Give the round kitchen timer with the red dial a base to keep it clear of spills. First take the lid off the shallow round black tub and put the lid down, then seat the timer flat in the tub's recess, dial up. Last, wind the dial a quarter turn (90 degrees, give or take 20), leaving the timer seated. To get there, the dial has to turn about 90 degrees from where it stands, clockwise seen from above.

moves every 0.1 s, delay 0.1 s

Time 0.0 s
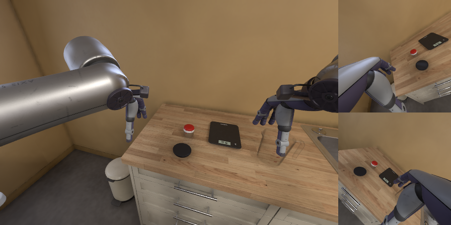C530 R566561331501600500512500599106t516488636i528615637m506616638r482616634 L470567349500600500488500401106t517512636i528385637m506384638r482384634

hold
L504505504500503500500
L510512509500507500500
L516520515500511500500
L522526520500515500500
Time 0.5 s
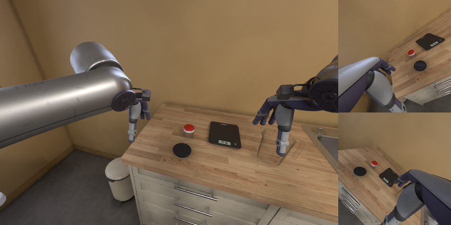C530 R566561331501600500512500599106t516488636i528615637m506616638r482616634 L473570351500600500481500402106t517512636i528385637m505384638r482384634

L525530523500517500500
L525530524500517500500
L524530524500517500500
L525530524500517499500
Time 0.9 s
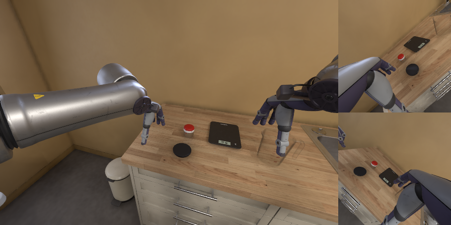C530 R566561331501600500512500599106t516488636i528615637m506616638r482616634 L484582361500600499457499410106t517512636i528385637m505384638r482384634

L525530523501517499500
L525530523501517500500
L525530524500517500500
L525530524500517500500
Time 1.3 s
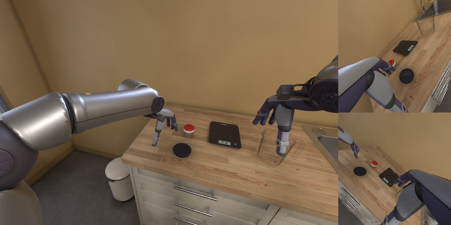C530 R566561331501600500512500599106t516488636i528615637m506616638r482616634 L495596372500600500435500424106t517512636i528385637m505384638r482384634

L524529523500517499500
L525529523500517499500
L525530523501518500500
L525530523501517500500
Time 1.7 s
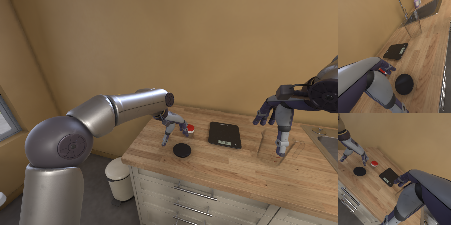C530 R566561331501600500512500599106t516488636i528615637m505616638r482616634 L506608382500600499418500443106t517512636i528385637m505384638r482384634

L521526520500515500500
L516520515500511500500
L510511509500507499500
L504505504
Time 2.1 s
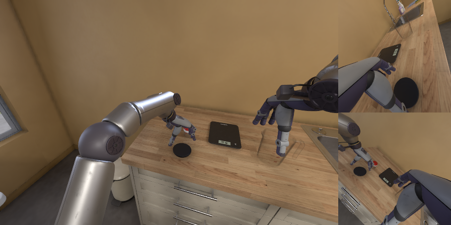C530 R566561331501600500512500599106t516488636i528615637m506616638r482616634 L514619390500600500408500461106t517512636i528385637m506384638r482384634

hold
hold
L499501500
L500510499
L501519498
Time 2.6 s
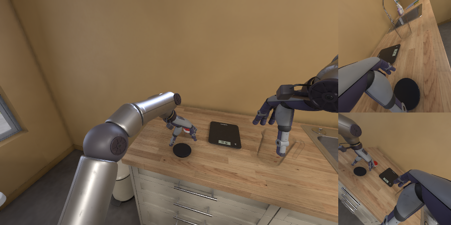C530 R566561331501600500512500599106t516488636i528615637m505616638r482616634 L514619390500600500408500462106t517512636i528385637m506384638r482384634

L501524498
L500524498
L500521499
L500516500
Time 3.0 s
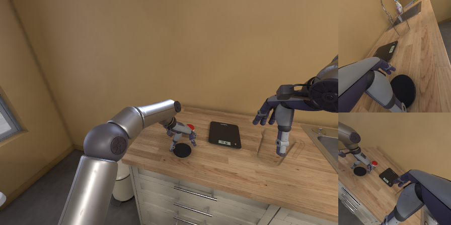C530 R566561331501600500512500599106t516488636i528615637m506616638r482616634 L515628389500600500408500462106t517512636i528385637m506384638r482384634

L500509500
hold
hold
Lt500498501i500503501m500503500r500503500
Lt500492501i499508501m500508500r501508500
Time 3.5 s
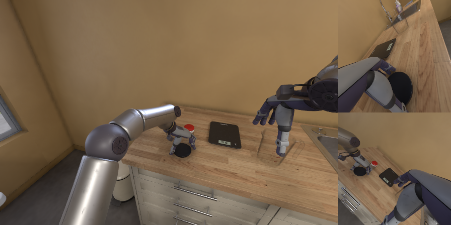C530 R566561331501600500512500599106t516488636i528615637m505616638r482616634 L515633389500600500408500462106t517512636i528385637m505384638r482384634

Lt500489501i499511501m500512500r501512500
Lt500487500i499511500m500512500r501512500
Lt500489500i499510499m500512500r501512500
Lt500492501i500503501m500501500r500502500
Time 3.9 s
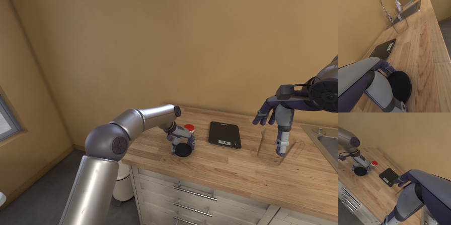C530 R566561331501600500512500599106t516488636i528615637m505616638r482616634 L515633389500600500408500462088t517501636i527397638m506397638r484400634

Lt501470501i499513502m500506500
Lt503449495i498525501m500513499
Lt503445492i498532500m500517499
Lt504447490i497534498m500520498r500501500
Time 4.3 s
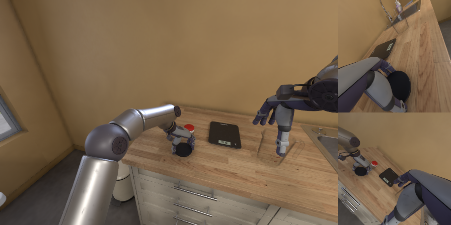C530 R566561331501600500512500599106t516488636i528615637m505616638r482616634 L515633389500600500408500462086t516497638i527395638m505395638r484398634

Lr500502500
hold
hold
Rt500502501i500497501m500497500r500497500 L500489500
Rt500508501i499492501m500492500r501492500 L500478499502500500500
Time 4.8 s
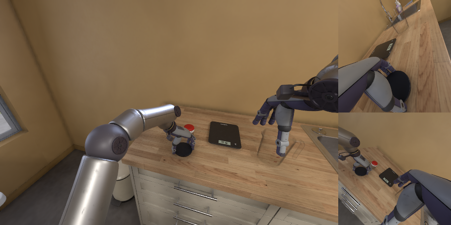C530 R566561331501600500512500599106t516488636i528615637m506616638r482616634 L515633389500600500408500462085t516497637i527396638m505395638r484400634

Rt500511501i499489501m500488500r501488500 L501474495507502500500
Rt500513500i499490500m500488500r501488500 L501478490512504499500
Rt500501500i500497500m500501500r500496500 L503481487515506498500
Rt500513501i500494501m500496500r500496500 L504485485516506498500
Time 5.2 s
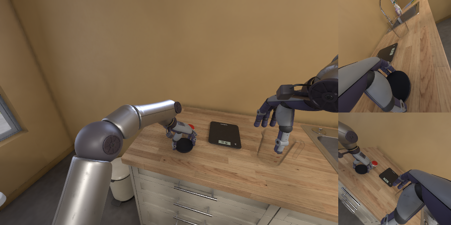C530 R566561331501600500512500599087t517500637i527603639m506604638r483604634 L515623388501600509407504465085t516497637i527396638m505395638r484400634

Rt500503500i500500499m500497500r500498500 L507488484516506499500
Ri500499499r500497500 L509488482516507499500
Ri500500499m500497500 L511489481516507499500
Rt500510500i500495501m500496500 L512491480516507500500
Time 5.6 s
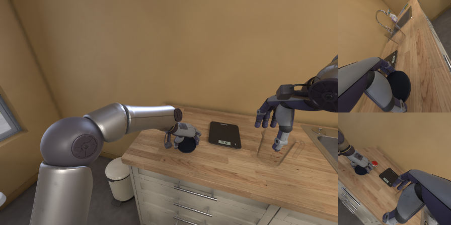C530 R566561331500600500512500599079t517505637i527601638m506601638r484600634 L518617382505594533404514476085t516497637i527396638m506395638r484400634

Rt501529497i499485500m500491499 L514492479516507500500
Rt500497500i500499500m500500499 L515492479516507500500
Rm500503500 L515493478516507500500t506448490i497534499
L516494478516507501500
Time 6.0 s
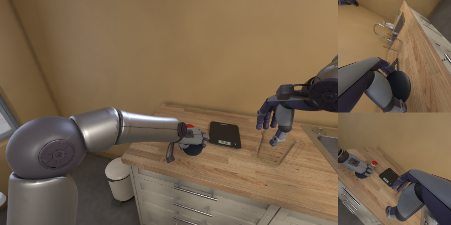C530 R566561331501600500512500599055t517521637i526591638m505595637r484599634 L524613374510584554402518490085t516497637i527396638m506395638r484400634

L517495477516507501500
L518496478516507501500
L518497477516507501500
L518498477516507501500
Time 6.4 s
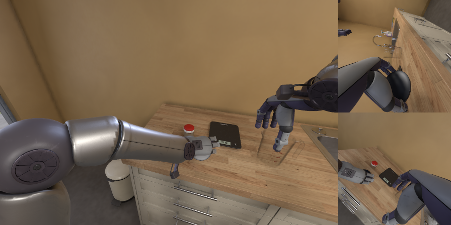C530 R566561331501600500512500599078t517504637i527598638m506599638r484599634 L531610365515568571402517504085t517497637i527395638m506395638r484400634

L518500478516507501500
R500501501 L518502479516506502500
R497508507500498500500 L517503478516506502500
R493516515500495500500 L516503479516506502500
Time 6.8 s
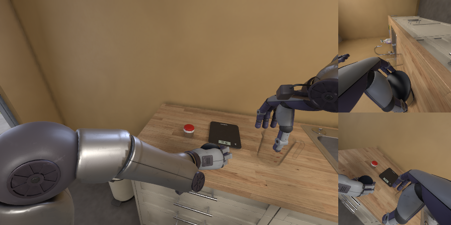C530 R566561331501600500512500599078t517504637i527598638m505599638r484599634 L539609356521550584402512517085t517497637i527395638m506395638r484400634

R490523523500493500500 L516505481517505502500
R489527527500492500500 L515507481517505503500
R488529529500491500500 L513510482517504503500
R487529528501491500500 L512510484517503503500
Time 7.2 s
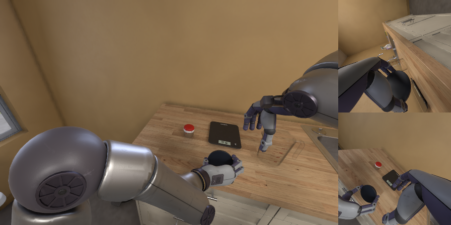C530 R562572342501600499501501600078t517504637i527598638m505599638r484599634 L547611347528526593404502528085t517497637i527395638m506395638r484400634

R488530527501492500500 L511512486517503503500
R489531523501493501500 L508514487516502504500
R491532518500495501500 L505518489516501504500
R492533513500496500500 L503520491516500504500t503448490i497535499
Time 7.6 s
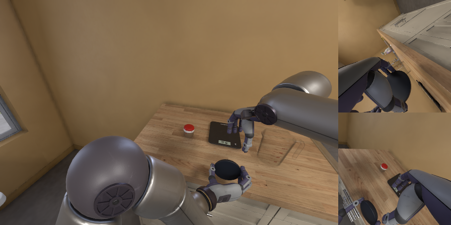C530 R557584351500600500491500600078t517504637i527598638m505599638r484599634 L551614341530506595405491530085t517497637i527395638m505395638r484400634

R494532508 L501521495510500502500
R495531505 L500520498504500501500
R496527502 L500513500
R497522501
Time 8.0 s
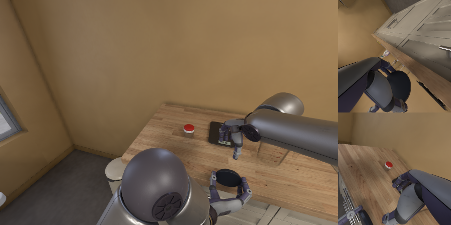C530 R555598356500600499487501599078t517504637i527598638m506599638r484599634 L552623339530493595406483529085t517497637i527395638m506395638r484400634

R498512500
hold
hold
hold
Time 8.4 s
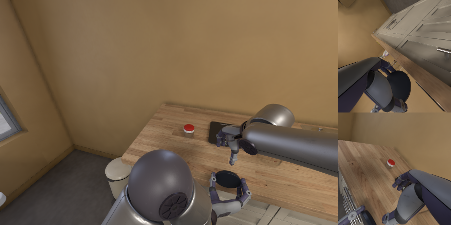C530 R554604356500600500487500599078t517504637i527598638m505599638r484599634 L552624339530493595406483528085t517497637i527395638m506395638r484400634

R499503498 L500503501
R498507496 L500506502
R497509495 L500506502
R497509495 L500505500
R497508496
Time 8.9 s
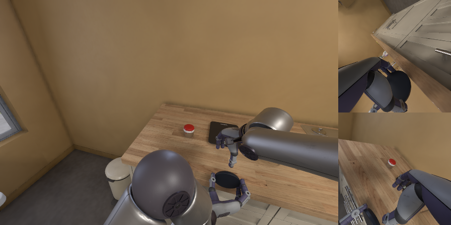C530 R553606354500600500487500599078t517504637i527598638m505599638r484599634 L552626339530493595406483528085t517497637i527395638m506395638r484400634

R497508496
R498505497
hold
hold
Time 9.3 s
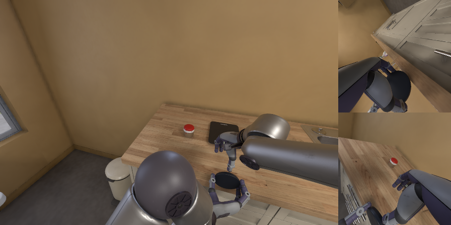C530 R552609353500600500487500599078t517504637i527598638m506599638r484599634 L552626339530493595406483528085t517497637i527395638m506395638r484400634

R499503501 L501501502
R499506501
R499506501 L500501502
hold
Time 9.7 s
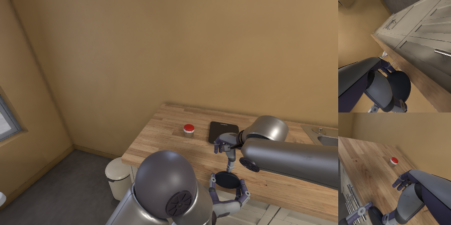C530 R551611353500600500487501599078t517504637i527598638m505599638r484599634 L552626340530493595406483528085t516497637i527395638m506395638r484400634

hold
hold
R501499501
R503500502
R502503502
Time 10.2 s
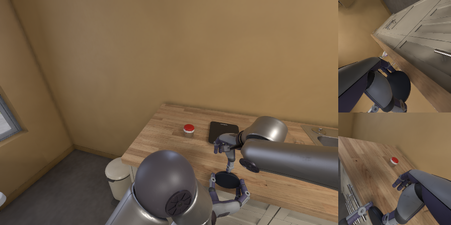C530 R552611353500600500487500599078t517504637i527598638m506599638r484599634 L552626340530493595406483528085t516497637i527395638m506395638r484400634

R500505501
R500505500t500501500
R500506500
Rt500503500
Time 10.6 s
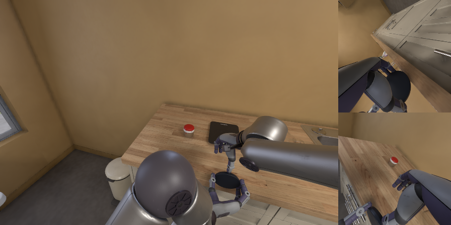C530 R552612354500600499487501599080t517502637i527598638m506599638r484599634 L552627340530493595406483528085t515497637i527395638m505395638r484400634

R501505500t500504500
Rt500505500
Rt500506500
hold
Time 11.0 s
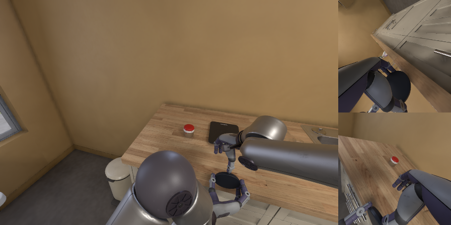C530 R552612353500600498487502599080t516501636i527598638m505599638r484599634 L552627340530493595406483528085t515497637i527395638m506395638r484400634

Rt500507501
R501504501 Lt506448491i497536499
R501501501t501507501
R502498501502501500500
R504497502503506500500
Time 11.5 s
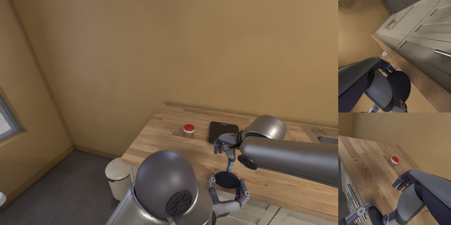C530 R552612353500600498487502599076t516506637i527598638m506599638r484599634 L552626340530493595406483528085t516497637i527396638m506395638r484400634

R506497501502511500500t500498500
R507498501501513500500t500496500
R507499501500513500500
R507500501500513500500
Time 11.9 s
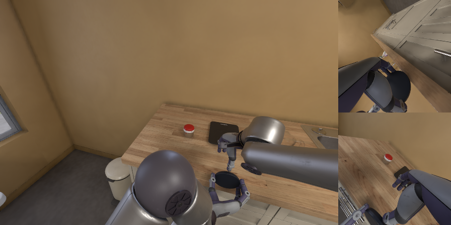C530 R555611354500600500505500600076t517505637i527598638m506599638r484599634 L552626340530493595406483528085t516497637i527396638m506395638r484400634

R506500501500512500500
R503500500500507500500
Lt507448490m499520498
R500500500
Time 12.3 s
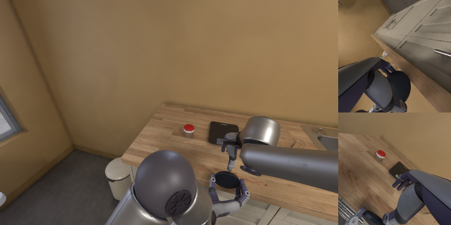C530 R556611354500600500517500599077t517505637i527598638m505599638r484599634 L552626340530493595406483528085t516497637i527396638m505395638r484400634

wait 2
R500501500
R499503499
R499504499
R500504500
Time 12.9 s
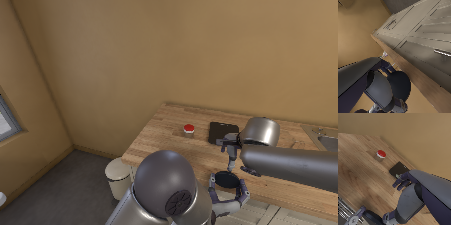C530 R556611354500600500516500599077t517505637i527598638m506599638r484599634 L552626340530493595406483528085t517497637i527396638m506395638r484400634

R501504501
R500505501
R500505501
Rt500499500
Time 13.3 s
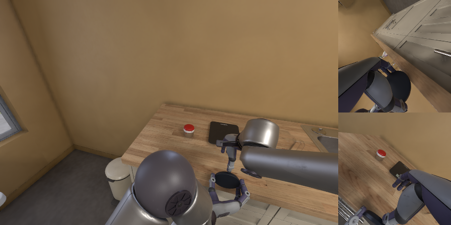C530 R556613354500600500516500599077t517505637i527598638m506599638r484599634 L552626340530493595406483528085t517497637i527396638m505395638r484400634

hold
hold
Rt500497499
hold
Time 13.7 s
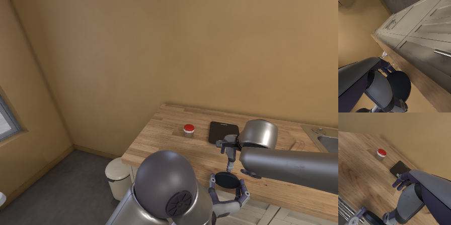C530 R556614354500600499516501599076t517506637i527598638m506599638r484599634 L552626340530493595406483528085t517497637i527396638m506395638r484400634

R500499500t500496499
R500496500
R500494499t499495500
R500494499
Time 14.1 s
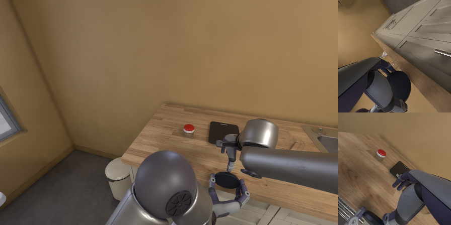C530 R556612354500600500516500599079t516503636i527598638m506599638r484599634 L552626340530493595406483528085t517497637i527396638m505395638r484400634

R500495499t500500501
R499497499t500502500
R499499498
hold
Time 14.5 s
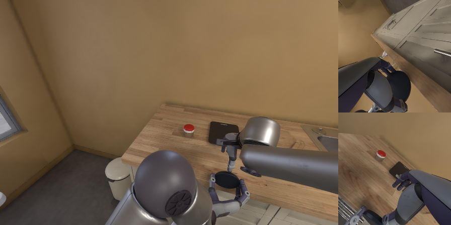C530 R556611354500600500516500599079t516503637i527598638m506599638r484599634 L552626340530493595406483528085t517497637i527396638m506395638r484400634

Rt500501500
R500500500
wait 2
R500501500
R500503500
R500504500
R500505500
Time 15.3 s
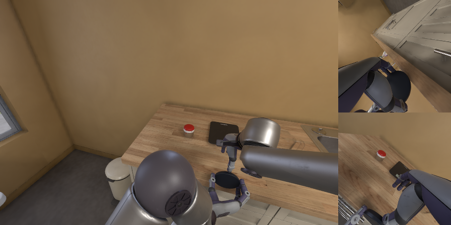C530 R556611353500600500516500599078t516504637i527598638m505599638r484599634 L552626340530493595406483528085t517497637i527396638m505395638r484400634

R500505500 Lt505448490m499520498
R500505500
hold
hold
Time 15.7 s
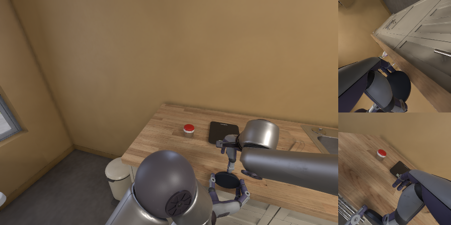C530 R556613353500600500516501599079t516503636i527598638m505599638r484599634 L552626340530493595406483528085t517497637i527396638m506395638r484400634

hold
R500506500t501502501
R500508501
R501510501t501504501
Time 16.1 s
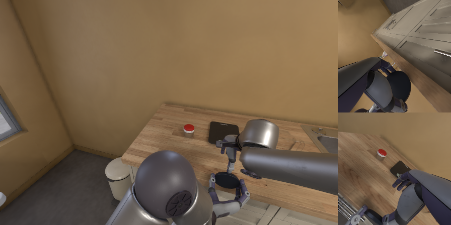C530 R556613353499600499516501599080t516502636i527598638m506599638r484599634 L552627340530493595406483528085t517497637i527396638m505395638r484400634

R501512501 L501500502
R502513501t503508501
R502513502t504511501
Rt505513502
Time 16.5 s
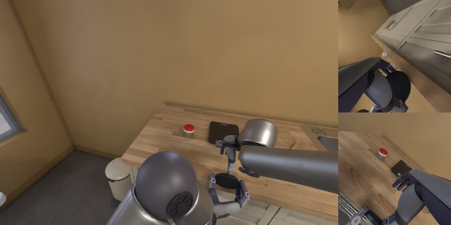C529 R555614354500600497515503599085t514497636i527598638m506599638r484599634 L552627339530493595406482528085t515496637i527395638m505395638r484400634

Rt505515502 L501499503500500499500
Rt506517502
Rt506519501
Rt507521501
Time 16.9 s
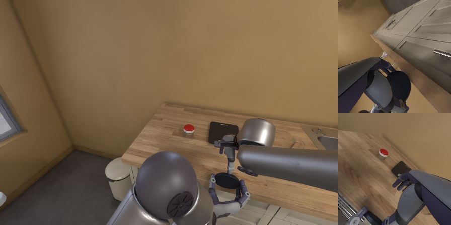C529 R555614355501600498514502599086t514496636i527598638m505599638r484599634 L552627340530492595406482528085t515497637i527395638m506395638r484400634

Rt507522501
Rt508522501
Rt508522501
R504515498t508523500
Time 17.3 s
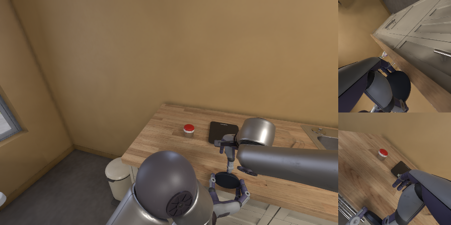C529 R555613355501600498514502599083t514499636i527598638m505599638r484599634 L552627340530492595406482528085t516497637i527396638m505395638r484400634

R504515499t509524500 L500500499
R504515499t509524500
Rt508521500
R504515498
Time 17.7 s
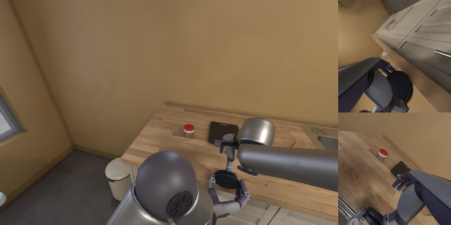C529 R555614355501600498514502599076t516506636i527598638m505599638r484599634 L552627340530493595406483528085t518497637i527395638m506396638r484400634

hold
Rt507516501
R503514498t507515501
R503511498
R503508498t506514501
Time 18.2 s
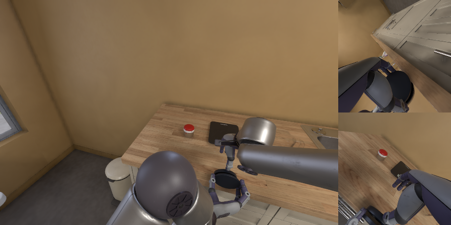C529 R555613355500600498514502599073t517509637i527598638m506599638r484599634 L552627340530492595406483528085t518497637i527395638m506396638r484400634

R503505499t506512501
R503502502t506509501
R503500505t505506500
R503500506t503502500
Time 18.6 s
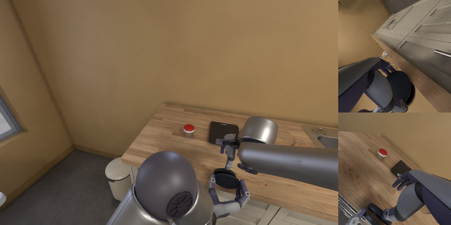C530 R556613355499600497516503599067t521515638i527598638m505599638r484599634 L552627340530492595406483528085t518497637i527395638m505396638r484400634

R503499506t501499500
R503497506t499496500
R502495505t498494500
R501495503t496492499
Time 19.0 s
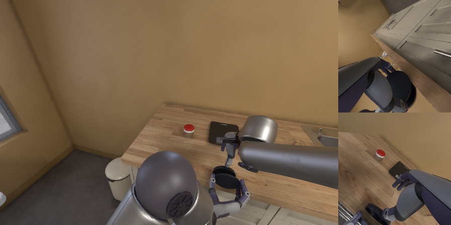C530 R557612357500600499516501599068t521513638i527598638m506599638r484599634 L552627339530492595406483528085t518497637i527395638m505396638r484400634

Rt496492499
hold
hold
hold
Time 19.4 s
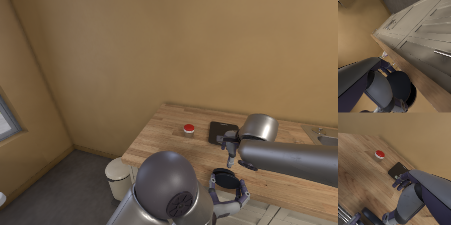C530 R557611358500600500516500599077t517505637i527598638m506599638r484599634 L552627340530492595406483528085t518497637i527395638m506396638r484400634

Lt504449490i497537498m499520498
hold
R500495501t499494500i501506500m500506500r500505500 L501497502496500501500
R501484503t499488500i501512500m500511500r499511500 L502492505489500504500
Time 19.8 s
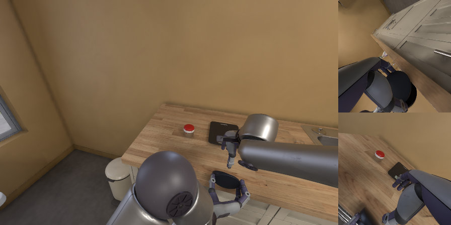C530 R557611358500600500516500599078t517504637i527598638m506599638r484599634 L552627340530493595406482528085t517497637i527396638m506396638r484400634

R500481504500504500500t500485499i501512500m500515500r499515500 L503488510484500505500
R500487504500510500500i501508500m500511500r499511500 L505489517481500505500
R500494504500515500500i501506499 L506493521481500506500
R500498504500516500500 L506495519481500506500
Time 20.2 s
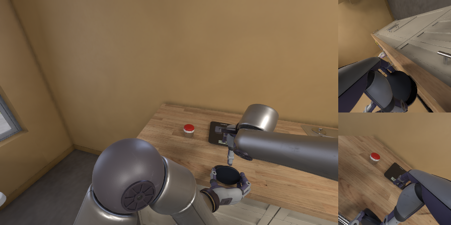C530 R557605359500600500526500597106t517489636i528612638m505615638r482615634 L554623345529518594407483532085t517497637i527396638m506396638r484400634

R500500503500514500500t500499500 L504497513484500505500
R499499502500512499500 L502498507490500503500
R500500500500508499500 L501500503495500502500t503448491i497536498m499519498
hold
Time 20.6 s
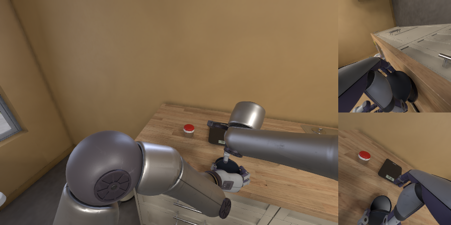C530 R557604360500600500545500589106t517487636i528615637m506615638r482616634 L555623350527537589408484535085t517497637i527396638m506396638r484400634

hold
hold
hold
L489500501
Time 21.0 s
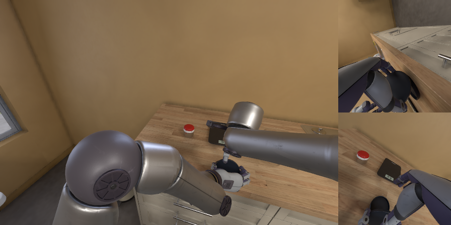C530 R557604360500600500546500589106t517488636i528615637m505615638r482616634 L555623350527538588408484535085t516497637i527396638m505396638r484400634

L476499503
L462497506499500500500
L455497508498499500500
L455494510495496499500
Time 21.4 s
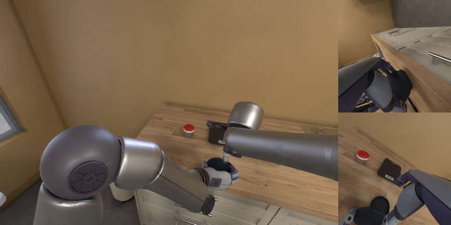C530 R557604360500600500546500589106t517488636i528615637m505615638r482616634 L543622352527539588408484535085t516497637i527396638m505396638r484400634

L462493512490493499500
L466492514487491499500
R500502501 L470492515486490499500
R502510501501500502500 L471493515486489499500
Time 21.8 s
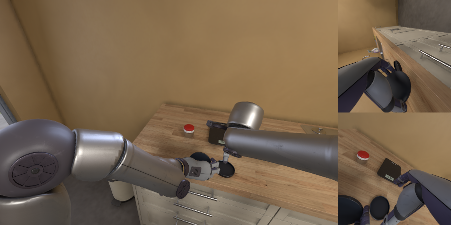C530 R557604360500600500546500589106t517488636i528615637m506615638r482616634 L527620357519551584404490528085t516497637i527396638m506396638r484400634

R505521501502500503500 L471494516486489499500
R507528502502500504500 L472495517486489498500
R507530502502500505500 L472496518487489498500
R506527502502500505500 L473498519487489498500
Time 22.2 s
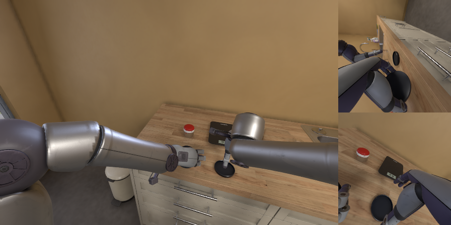C530 R559614361496600502546500589106t517488636i528615637m506616638r482616634 L514618363508568573401497513085t516497637i527396638m505396638r484400634

R505523501502500504500 L473498520487489497500
R503513501 L473499520487489497500
R501504500 L473500520486489497500
L474501519486489497500
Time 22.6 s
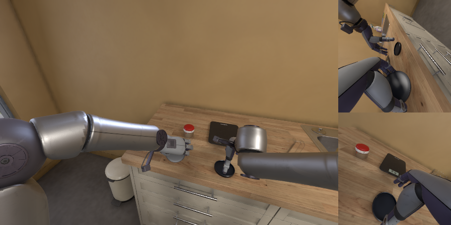C530 R561622362491599504546500589106t517488636i528615637m505616638r482616634 L502618371501581559400503497085t516497637i527396638m506396638r484400634

L475501520487489497500
L476502520487490497500
L477503519486490497500
L478504519486490496500
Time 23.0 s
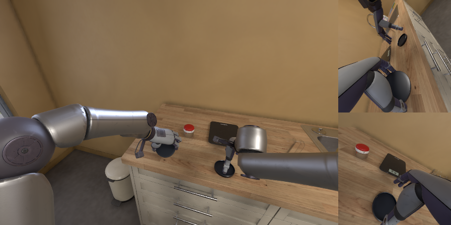C530 R561622361491599504546500589106t517488636i528615637m505616638r482616634 L491619378497591541402506481085t516497637i527396638m505396638r484400634

L479506519486491496500
L480506519486491496500
L481507518486491496500
L483509517486492496500
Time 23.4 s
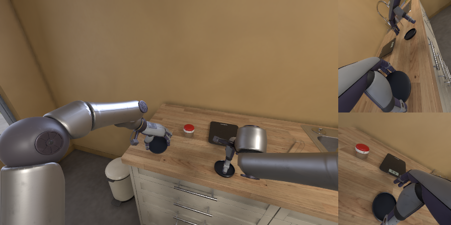C530 R561622361491599504546500589106t517488636i528615637m506616638r482616634 L482621385499598520406506466085t516497637i527396638m506396638r484400634

L485511517485492496500
L487514515486493496500
L490516511488495497500
L495517507492497498500
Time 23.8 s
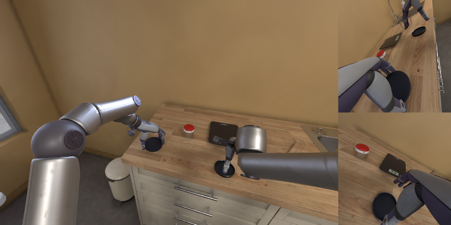C530 R561622361491599504546500589106t517488636i528615637m505616638r482616634 L476628391505600497411503455085t516497637i527396638m506396638r484400634

L498516503
L500510500
hold
L500500500
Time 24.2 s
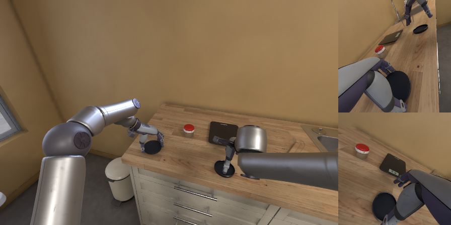C530 R561622361491599504546500589106t517488636i528615637m505616638r482616634 L475632392505600494411502454085t516497637i527396638m505396638r484400634

hold
R500502500t500503501i500497501m500497500r500498500 L500500500
R498510500t500506502m500499500r500497500 L500502500
R497518499t500516503i500492502m500496500 L500504500
R497521499t500502501i500499500m500499500 L500504500
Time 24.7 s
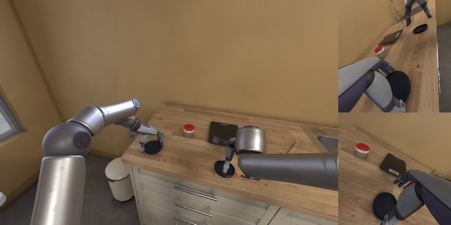C530 R560623361491599504546500589106t517490637i528613638m505614638r483614634 L475632392505600494411502454085t516497637i527396638m505396638r484400634

R498521500t500495499
R499518500
R500513500
R500507500 Lt505449491i497536498m499519498
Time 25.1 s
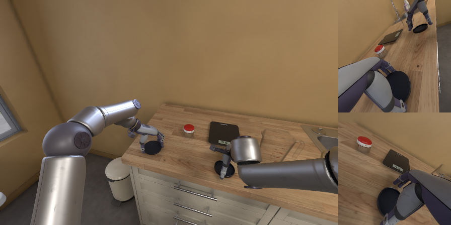C530 R559632361491600504546500589104t517491637i528612638m506613638r483613634 L475633392505600494411502454085t516497637i527396638m505396638r484400634

hold
hold
hold
Rt500505500i499494500m500495500r500495500 L500502500t502473499i499518501m499510500
Rt500510500i499489500m500489500r501490500 L500501500t499500500i500501500m500500501
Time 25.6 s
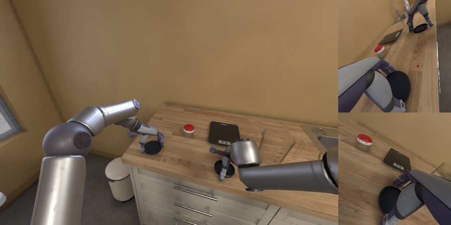C530 R559634361491599504546500589106t517490636i528612638m506613638r483613634 L475633392505600494411502454085t516497637i527396638m505396638r484400634

Rt500510500i499488500m500488500r501489500 Lt500501500i500499500m500499500r500499500
R500501500i499490500m500488500r501489500 Lt500501500i500498500m500498500r500498500
Ri500496500m500495500r500496500 Li500498500m500497499r500497500
R500501500t500493499i500500499m500499500r500496500 Lt500501500i500498500m500497500r500496500
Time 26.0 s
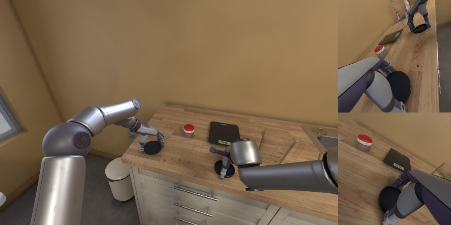C530 R559634361491599504546500589082t517501638i527599638m506601638r484600634 L475633392505600494411502454090t516501637i528394638m505394638r484399634

Rt500503501i500497500m500499500r500496500 Lt501509499i500496500m500492500r499489500
Rt500515501i499489500m500493499r500498500 Lt501514498i501494500m500492500r499490500
Rt501522500i499486500m500491499 Li501494499m500493500r499491500
Ri499487500r500496500 Lt500504499m500495500r500495500
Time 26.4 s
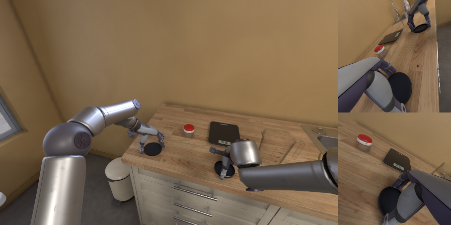C530 R559634361491599505546500589080t516501638i527597638m506599638r484596634 L475633392505600494411502454105t516510636i528389638m505387638r483389634

Ri499487500m500492500r500495500 Lt500499501
R500499500 L500498500
R497492501500499500500 L500490500m500501500
R493483504500497500500t501519501 L500480500
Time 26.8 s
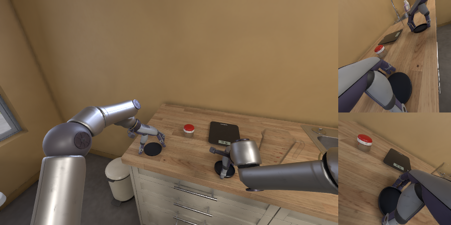C530 R559634361491599504546500589079t517501637i527596638m505597638r485592634 L475633392505600494411502454106t517513635i528385637m506382638r482384634

R483485510500491500500 L496471497
R472493516500486500500 L490465494m500501500
R467498520500483500500 L480466488
R466499521500482500500 L473473482
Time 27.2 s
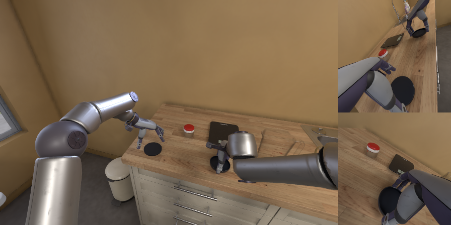C530 R552629365491600503534500594078t517501637i527595638m506597638r485591634 L473621391505600495411502454106t517513636i528385637m506384638r482384634

R465499521500482500500 L468477478
R466499520500482501500 L468478478499500500500
R465499521501482501500 L467478478
R466499521501482500500 L469479479
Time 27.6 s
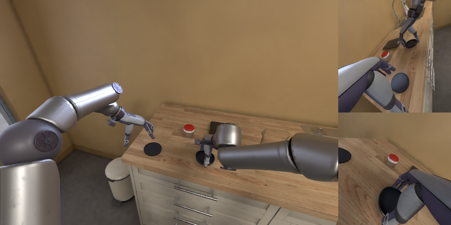C530 R537628374490599500508501600078t517501637i527595638m506597638r485591634 L460610382505600495411502454106t517513636i528385637m505384638r482384634

R466499521500482500500 L474483483
R466500520500482500500 L482488488
R468504518500484500500 L490494494
R474508515500486500500
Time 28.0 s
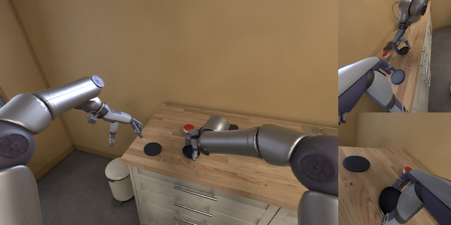C530 R522628383490599498481500598078t517501637i527595638m505597638r485591634 L450603374505600494411502454106t517513636i528385637m505384638r482384634

R484511510500491500500
R494513503
R499509500
hold
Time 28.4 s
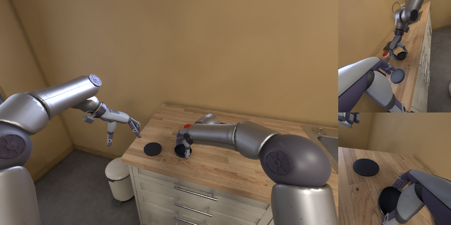C530 R515633387490599496468500595078t517501637i527595638m505597638r485591634 L449602374505600494411502454106t517513636i528385637m506384638r482384634

hold
hold
Rt500511501i500493500m500496500
Rt500501500i500499500m500499500
R500501500t500499500i500501500m500501500r500501500
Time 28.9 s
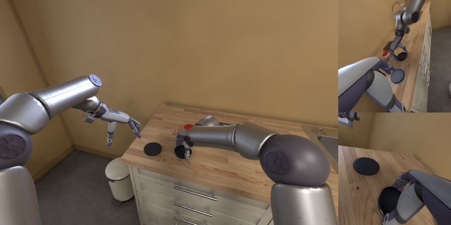C530 R515634387490599496468500595079t516500637i527596638m506597638r485591634 L449602374505600494411502454106t517513636i528385637m506384638r482384634

Rt500499500i500502500m500502500r500502500
Rt500499500i500502500m500503500r500503500
Rt500498500i500503500m500503500r500504500
Rt500493500i501510500m500512500r499510500
Rt500494500i501510500m500513500r499514500
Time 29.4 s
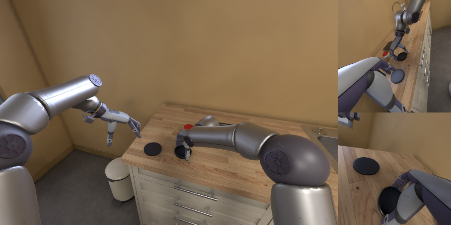C530 R515634387490599497468500595085t516498637i527598638m505599638r484594634 L449602374505600494411502454106t517513636i528385637m505384638r482384634

Rt500498500m500512499r499512500
Rt500502500
Rm500499500
Rm500496501
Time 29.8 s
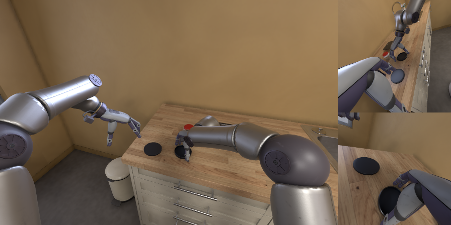C530 R515634387490599496468500595101t516493637i528608638m505613637r483608634 L449602374505600494411502454106t517513636i528385637m506384638r482384634

R501495501
R501486502m500497500
R501474504
R502464508500501500500
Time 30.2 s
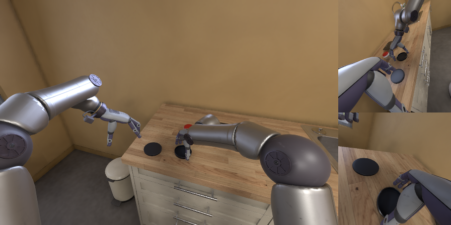C530 R515631388490599496469500595098t516494637i528609638m506609638r483609634 L449602374505600494411502454106t517513636i528385637m505384638r482384634

R505463516501504500500
R509470527502510500500
R513481537502514500500
R515491542502517500500
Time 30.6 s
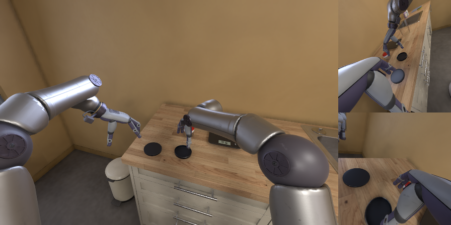C530 R517617395490599499475499597098t516494637i528609638m506608638r483609634 L449602374505600494411502454106t517513636i528385637m506384638r482384634

R515498543502518500500
R514500543503518500500
R512501539503516500500
R509501529502512500500
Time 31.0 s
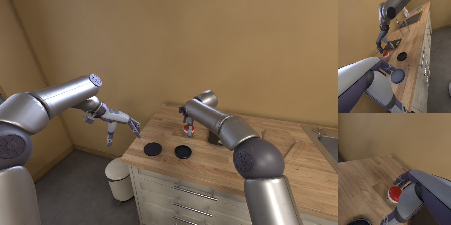C530 R524615413490599504501496600098t516494637i528609638m505608638r483609634 L449602374505600494411502454106t517513636i528385637m505384638r482384634

R506500518502507500500
R503499508
R501499503
hold
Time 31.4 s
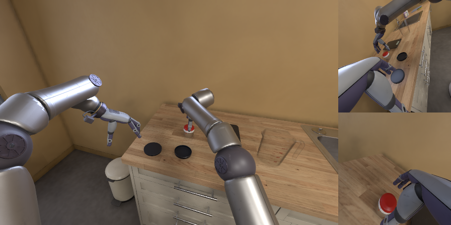C530 R527615421490599507513494599098t516494637i528609638m505608638r483609634 L449602374505600494411502454106t517513636i528385637m506384638r482384634

hold
hold
R499507501t500505500i500495500m500495500r500497499
R498515503
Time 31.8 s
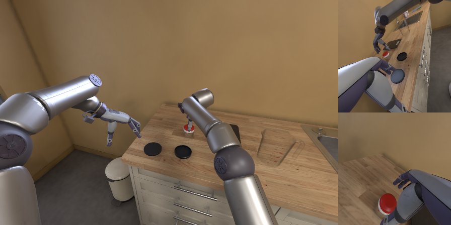C530 R527615422490599508513494599097t516494637i528608638m505608638r483609634 L449602374505600494411502454106t517513636i528385637m506384638r482384634

R499518503t500504500i500495500m500495500r500496500
R499517502t500501500i500499500m500499500r500496500
R500514501t500508501i500496501m500497500
R500511501t500501500i500499500m500499500r500498500
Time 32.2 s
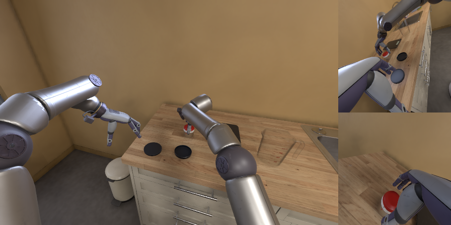C530 R526623423490599507512494599087t517500637i527603638m506603638r483604634 L449602374505600494411502454106t517513636i528385637m506384638r482384634

R500506500t500508500i500495500m500497500
R500503500t500498499i500501499m500500501
Rm500501500
Ri500502500m500501500
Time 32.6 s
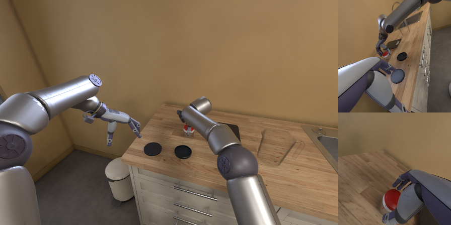C530 R526625423490599507512494599080t517504637i527600638m505601638r484602634 L449602374505600494411502454106t517513636i528385637m505384638r482384634

Rt500503500i500496500m500497500r500497500
Rt500509500i499490500m500491500r501492500
Rt500513500i499488500m500488500r501488500
Rt500512500i499488500m500488500r501488500
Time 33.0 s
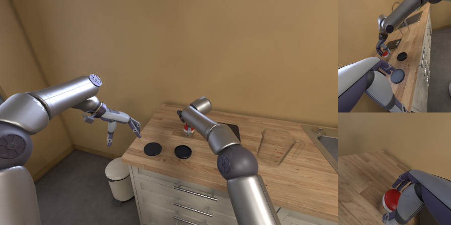C530 R526625423490599507512494599070t517508637i526594638m505596638r484597634 L449602374505600494411502454106t517513636i528385637m505384638r482384634

Rt500510500i499490500m500489500r501488500
Rt501510499m500497499r501494500
Rt502530494i499485498m500493498
Rt504548485i498475494m500487496
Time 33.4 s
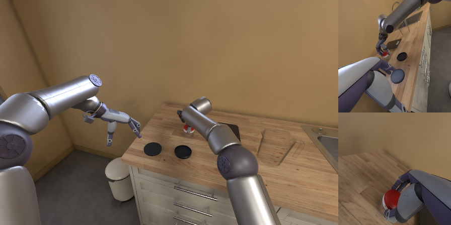C530 R526625423490599507512494599056t517515637i526586638m505588638r485584634 L449602374505600494411502454106t517513636i528385637m506384638r482384634

Rt505549483i498471493m500484496
Rt506551481i497467491m500479494r500499500
Rr500496500
Rt505548483i497468492m500480495
Rt504542486i498472493m500482495
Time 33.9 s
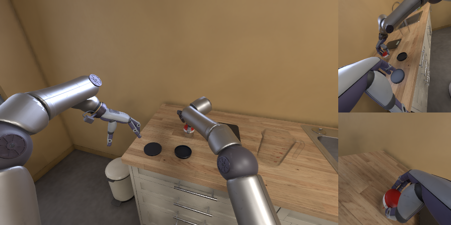C530 R526625423490599507512494599053t516518637i526587638m505589638r485583634 L449602374505600494411502454106t517513636i528385637m505384638r482384634

R500498500t504535490i498477495m500485497
R500491499t503528494i499481497m500488498
R498482495t502523496i499484498m500489498
R495481484500496499500t502521497i499486498
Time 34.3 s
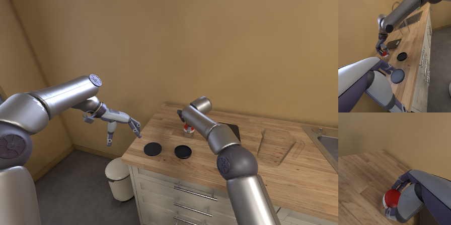C530 R526624423490599507512494599054t516518637i526587638m505589638r486581634 L449602374505600494411502454106t517513636i528385637m506384638r482384634

R492484473500491499500t502520497m500490498
R489490464500488500500t503525495i499485497m500489497
R487496459500486501500t503535491i498479496m500487497
R487499457500485500500t504541488i498476495m500485496
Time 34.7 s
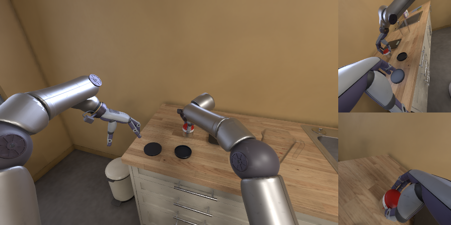C530 R523617412490599506501494600054t516516637i526586638m506588638r486581634 L449602374505600494411502454106t517513636i528385637m505384638r482384634

R487499458500485500500t504546485i498473493m500483495
R487501459499486500500t504545485
R489504463499488500500t504543486
R492509474499491500500t504539488i498475494m500484496
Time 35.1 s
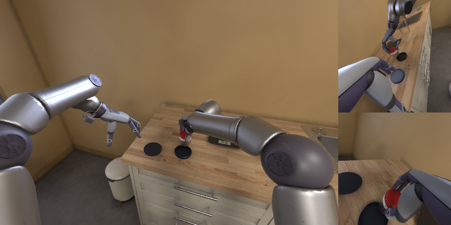C530 R517617394489599504480493598053t516518637i526586638m505588638r486581634 L449602374505600494411502454106t517513636i528385637m505384638r482384634

R496512487499495501500t503535491i498478496m500486497
R498509496t503530493i499481496m500487497
R500503499t503527494i499483497m500488497
Rt502524495i499485497m500489497
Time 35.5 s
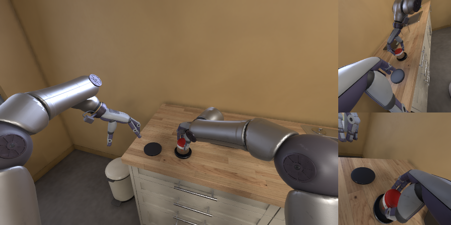C530 R515621387488599503471494596053t516517637i526586638m506588638r486581634 L449602374505600494411502454106t517513636i528385637m505384638r482384634

Rt502523496m500490498
Rt502527494i499483497m500488497
Rt503535491i498479496m500486497
R500500500t504542487i498475494m500484496
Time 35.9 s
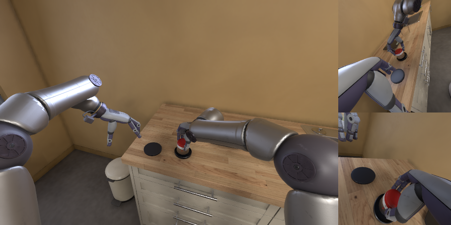C530 R515621387488599502472494596054t517517637i526586638m505588638r486581634 L449602374505600494411502454106t517513636i528385637m506384638r482384634

R500504500t504545485i498473493m500483495
R501508500
R501509499t504543487i498473494
R500509499t504540488i498475495m500484496
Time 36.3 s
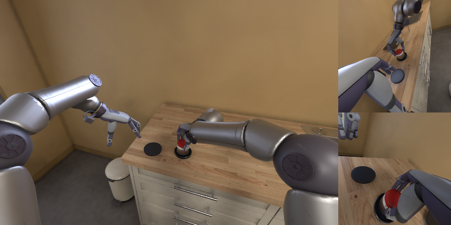C530 R515623387488599502472494596053t516518637i526586638m505588638r486581634 L449602374505600494411502454106t517513636i528385637m506384638r482384634

R500509500t503535491i498478496m500485497
R500511500t503531492i498480496m500487497
R500512499t503528494i499481497
Rt502528494i499482497m500488497
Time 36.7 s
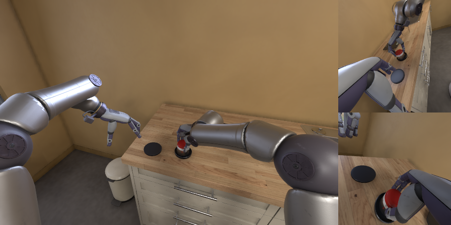C529 R515624387488599503472493596053t516518637i526586638m506589638r486581634 L449602374505600494411502454106t517513636i528385637m506384638r482384634

R500511500499500499500t503534492i498478496m500486497
Rt503539489i498475495m500484497
Rt504544486i498472493m500483496
Rt504545485i498471493m500482496
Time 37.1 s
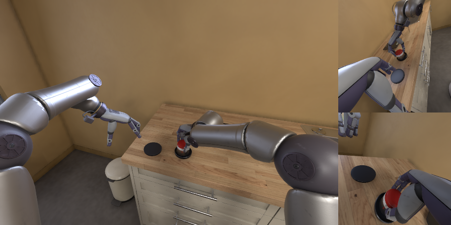C529 R515624387488599503472493596053t516518636i526586638m506589638r486581634 L449602374505600494411502454106t517513636i528385637m505384638r482384634

Ri498472493
R501511500499504499500t504544486m500483496
R501511500499508500500t504542487i498473494
R500511500499511500500t504540488i498474494m500484496
R500511500499513500500t504538490i498476495m500485497
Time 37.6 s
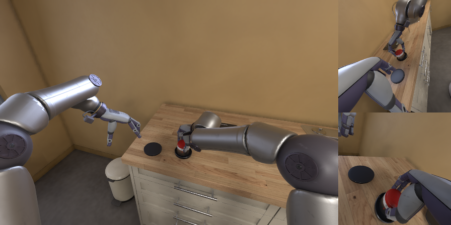C529 R515624387488599505481493598053t516518636i526586638m506589638r486581634 L449602374505600494411502454106t517513636i528385637m505384638r482384634

R500511501499514500500t504536491i498477496
R500511501500514500500t504535491m500485497
R500511501500513499500t504534492i498478496m500486497
R500511501499510499500
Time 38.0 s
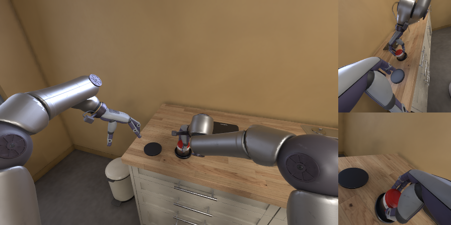C529 R515624387489599507498493600053t516518636i526587638m506589638r486581634 L449602374505600494411502454106t517513636i528385637m506384638r482384634

R500511500499506500500t504536490i498477495m500485496
Rt504537490i498476495
Rt504539489i498475494m500484496
Rt505543486i498472493m500483496
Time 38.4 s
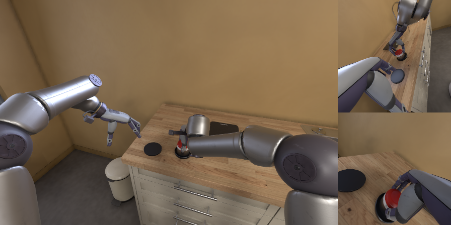C529 R514624387489599507506493600053t516518636i526587638m506589638r486581634 L449602374505600494411502454106t517513636i528385637m505384638r482384634

R500511500499501499500t505544486m500482496
R500511500499505499500
R500511501499510500500
R500511501499515500500t504542487i498473494m500483496
R500511500499518499500t504541488i498474494
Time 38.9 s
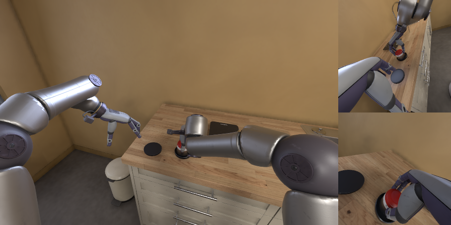C529 R514624387490599508513494599053t516518636i526586638m505589638r486581634 L449602374505600494411502454106t517513636i528385637m506384638r482384634

R500511500500519499500t504539489i498475495m500484497
R500511500500519499500t504538490i498476495
R500511500499519500500t504537490m500485497
R500511500499519500500t504536490i498477495
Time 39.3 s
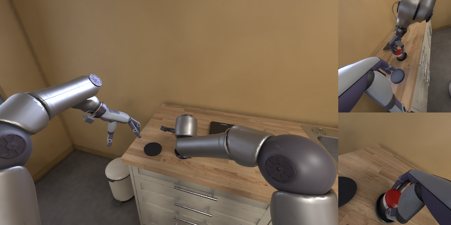C529 R514624387493599511541493591053t515518636i526587638m505589638r486581634 L449602374505600494411502454106t517513636i528385637m505384638r482384634

R500511500499520499500r500494499
R500511500499520499500t504536491
R500511500499520499500t504537490i498476495r500495499
R500511500499519500500r500498499
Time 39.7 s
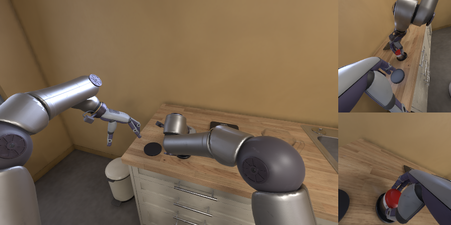C530 R514624388495599512562493578053t515518636i526587638m505589638r486579634 L449602374505600494411502454106t517513636i528385637m506384638r482384634

R500511500499519500500
R499511500499519499500
R499511500499519499500r500495499
R499511500499519500500
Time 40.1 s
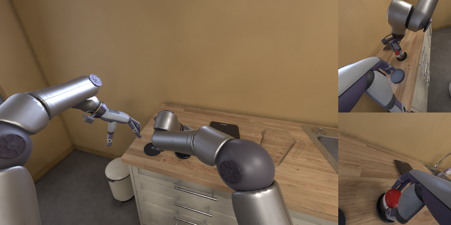C530 R515624388498599513581494558053t515518636i526586638m506589638r486580633 L449602374505600494411502454106t517513636i528385637m506384638r482384634

R499511500498518500500
R499510500498517500500
R499510500499514500500
R499508499499511500500
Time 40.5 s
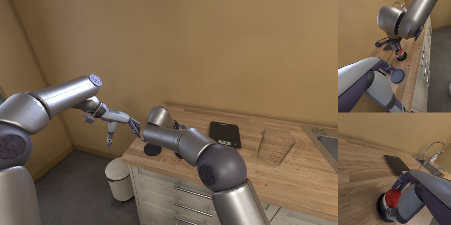C530 R515624388502599513593494535053t515518636i526586638m506589638r486579633 L449602374505600494411502454106t517513636i528385637m505384638r482384634

R499505499499506500500
R499501499
R499501499499501500500
Rr500497500
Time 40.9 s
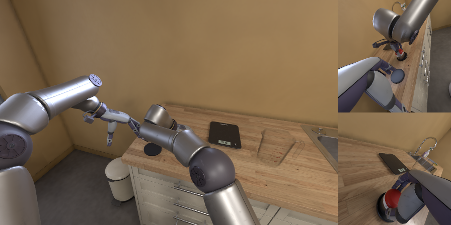C530 R515624388503599512596494526053t516518636i526586638m506589638r486579633 L449602374505600494411502454106t517513636i528385637m505384638r482384634

R500501500t503536490i498477495r500498500
hold
Rt502527494i499483497m500489498r500499500
Rt501509499i500494499m500496499
Rt500499500i500501500m500501500r500501500
Rt500499500i500501500m500501500
Rt500499500i500502500m500502500r500502500
R500500500t500499500i500502500m500502500r500503500
R500498500t500494500i501505500m500506500r499507500
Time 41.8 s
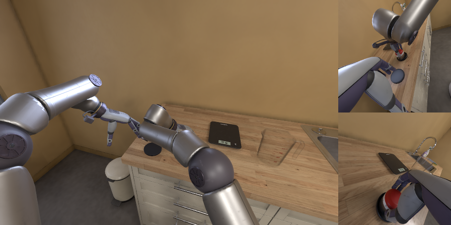C530 R515624388503599512597494525058t516515637i526589638m505591638r486580634 L449602374505600494411502454106t517513636i528385637m506384638r482384634

R500489500t500487500i501510500m500510500r499516500
R500478500t500485500i501514500m500514500r498519500
R502468498500499500500t501485500i501515500m500516500r498520500
R505463496499497500500t501490500i501511500r499514500
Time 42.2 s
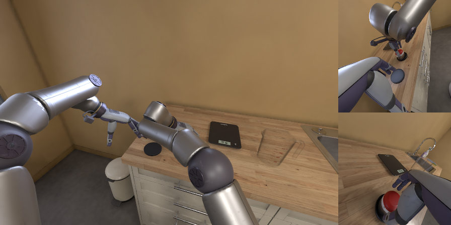C530 R515619388503599512597494525081t516503637i527599638m506602638r484596634 L449602374505600494411502454106t517513636i528385637m506384638r482384634

R516466488499492499500i500505500m500504500
R527475480498487499500m500499500
R535480474497484500500
R536484472497482500500
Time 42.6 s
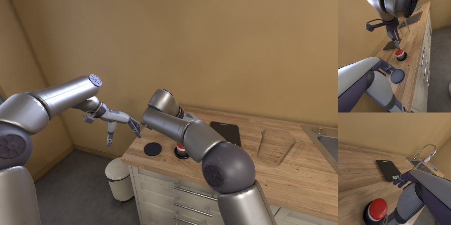C530 R521606383503599510593494536101t517493637i528610638m506611638r483610634 L449602374505600494411502454106t517513636i528385637m506384638r482384634

R537485471497482500500
R536486472497482500500
R536485472497482500500
R537485472497482499500
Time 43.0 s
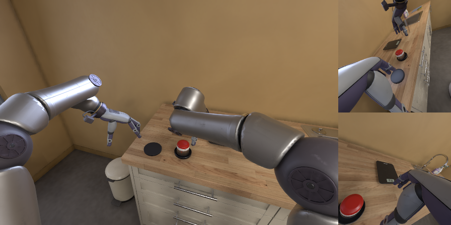C530 R537599371500600506580496560100t517493637i528610638m506610638r483610634 L449602374505600494411502454106t517513636i528385637m506384638r482384634

R536485472496482499500
R534486473496483500500
R526489479498487500500
R519492486499491500500
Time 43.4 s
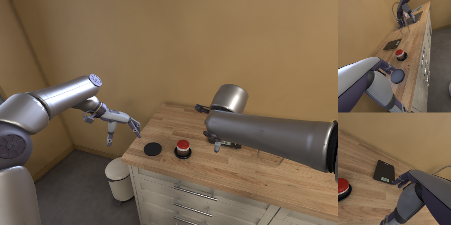C530 R552592359500600501561499579100t517493637i528610638m506610638r483610634 L449602374505600494411502454106t517513636i528385637m506384638r482384634

R510496493499495500500
hold
hold
hold
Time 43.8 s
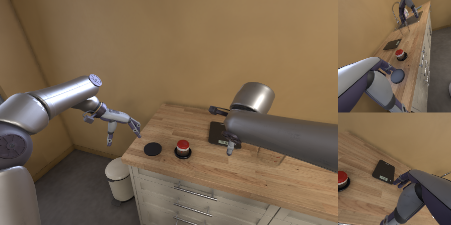C530 R557590355500600500553500585100t517493637i528610638m506610638r483610634 L449602374505600494411502454106t517513636i528385637m505384638r482384634

hold
R500500500
hold
hold
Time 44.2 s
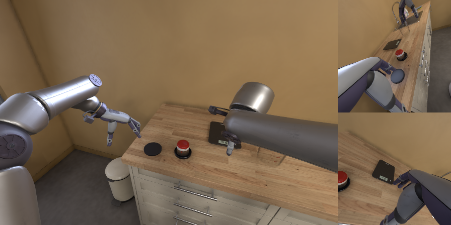C530 R557590355500600500554500584100t517493637i528610638m505610638r483610634 L449602374505600494411502454106t517513636i528385637m506384638r482384634

hold
hold
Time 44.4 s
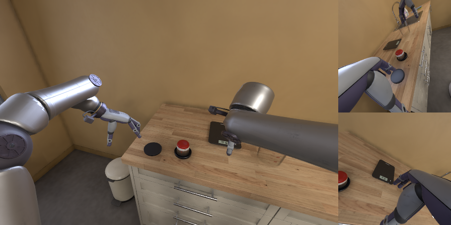C530 R557590355500600500554500584100t517493637i528610638m505610638r483610634 L449602374505600494411502454106t517513636i528385637m506384638r482384634

hold
hold
hold
hold
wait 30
done
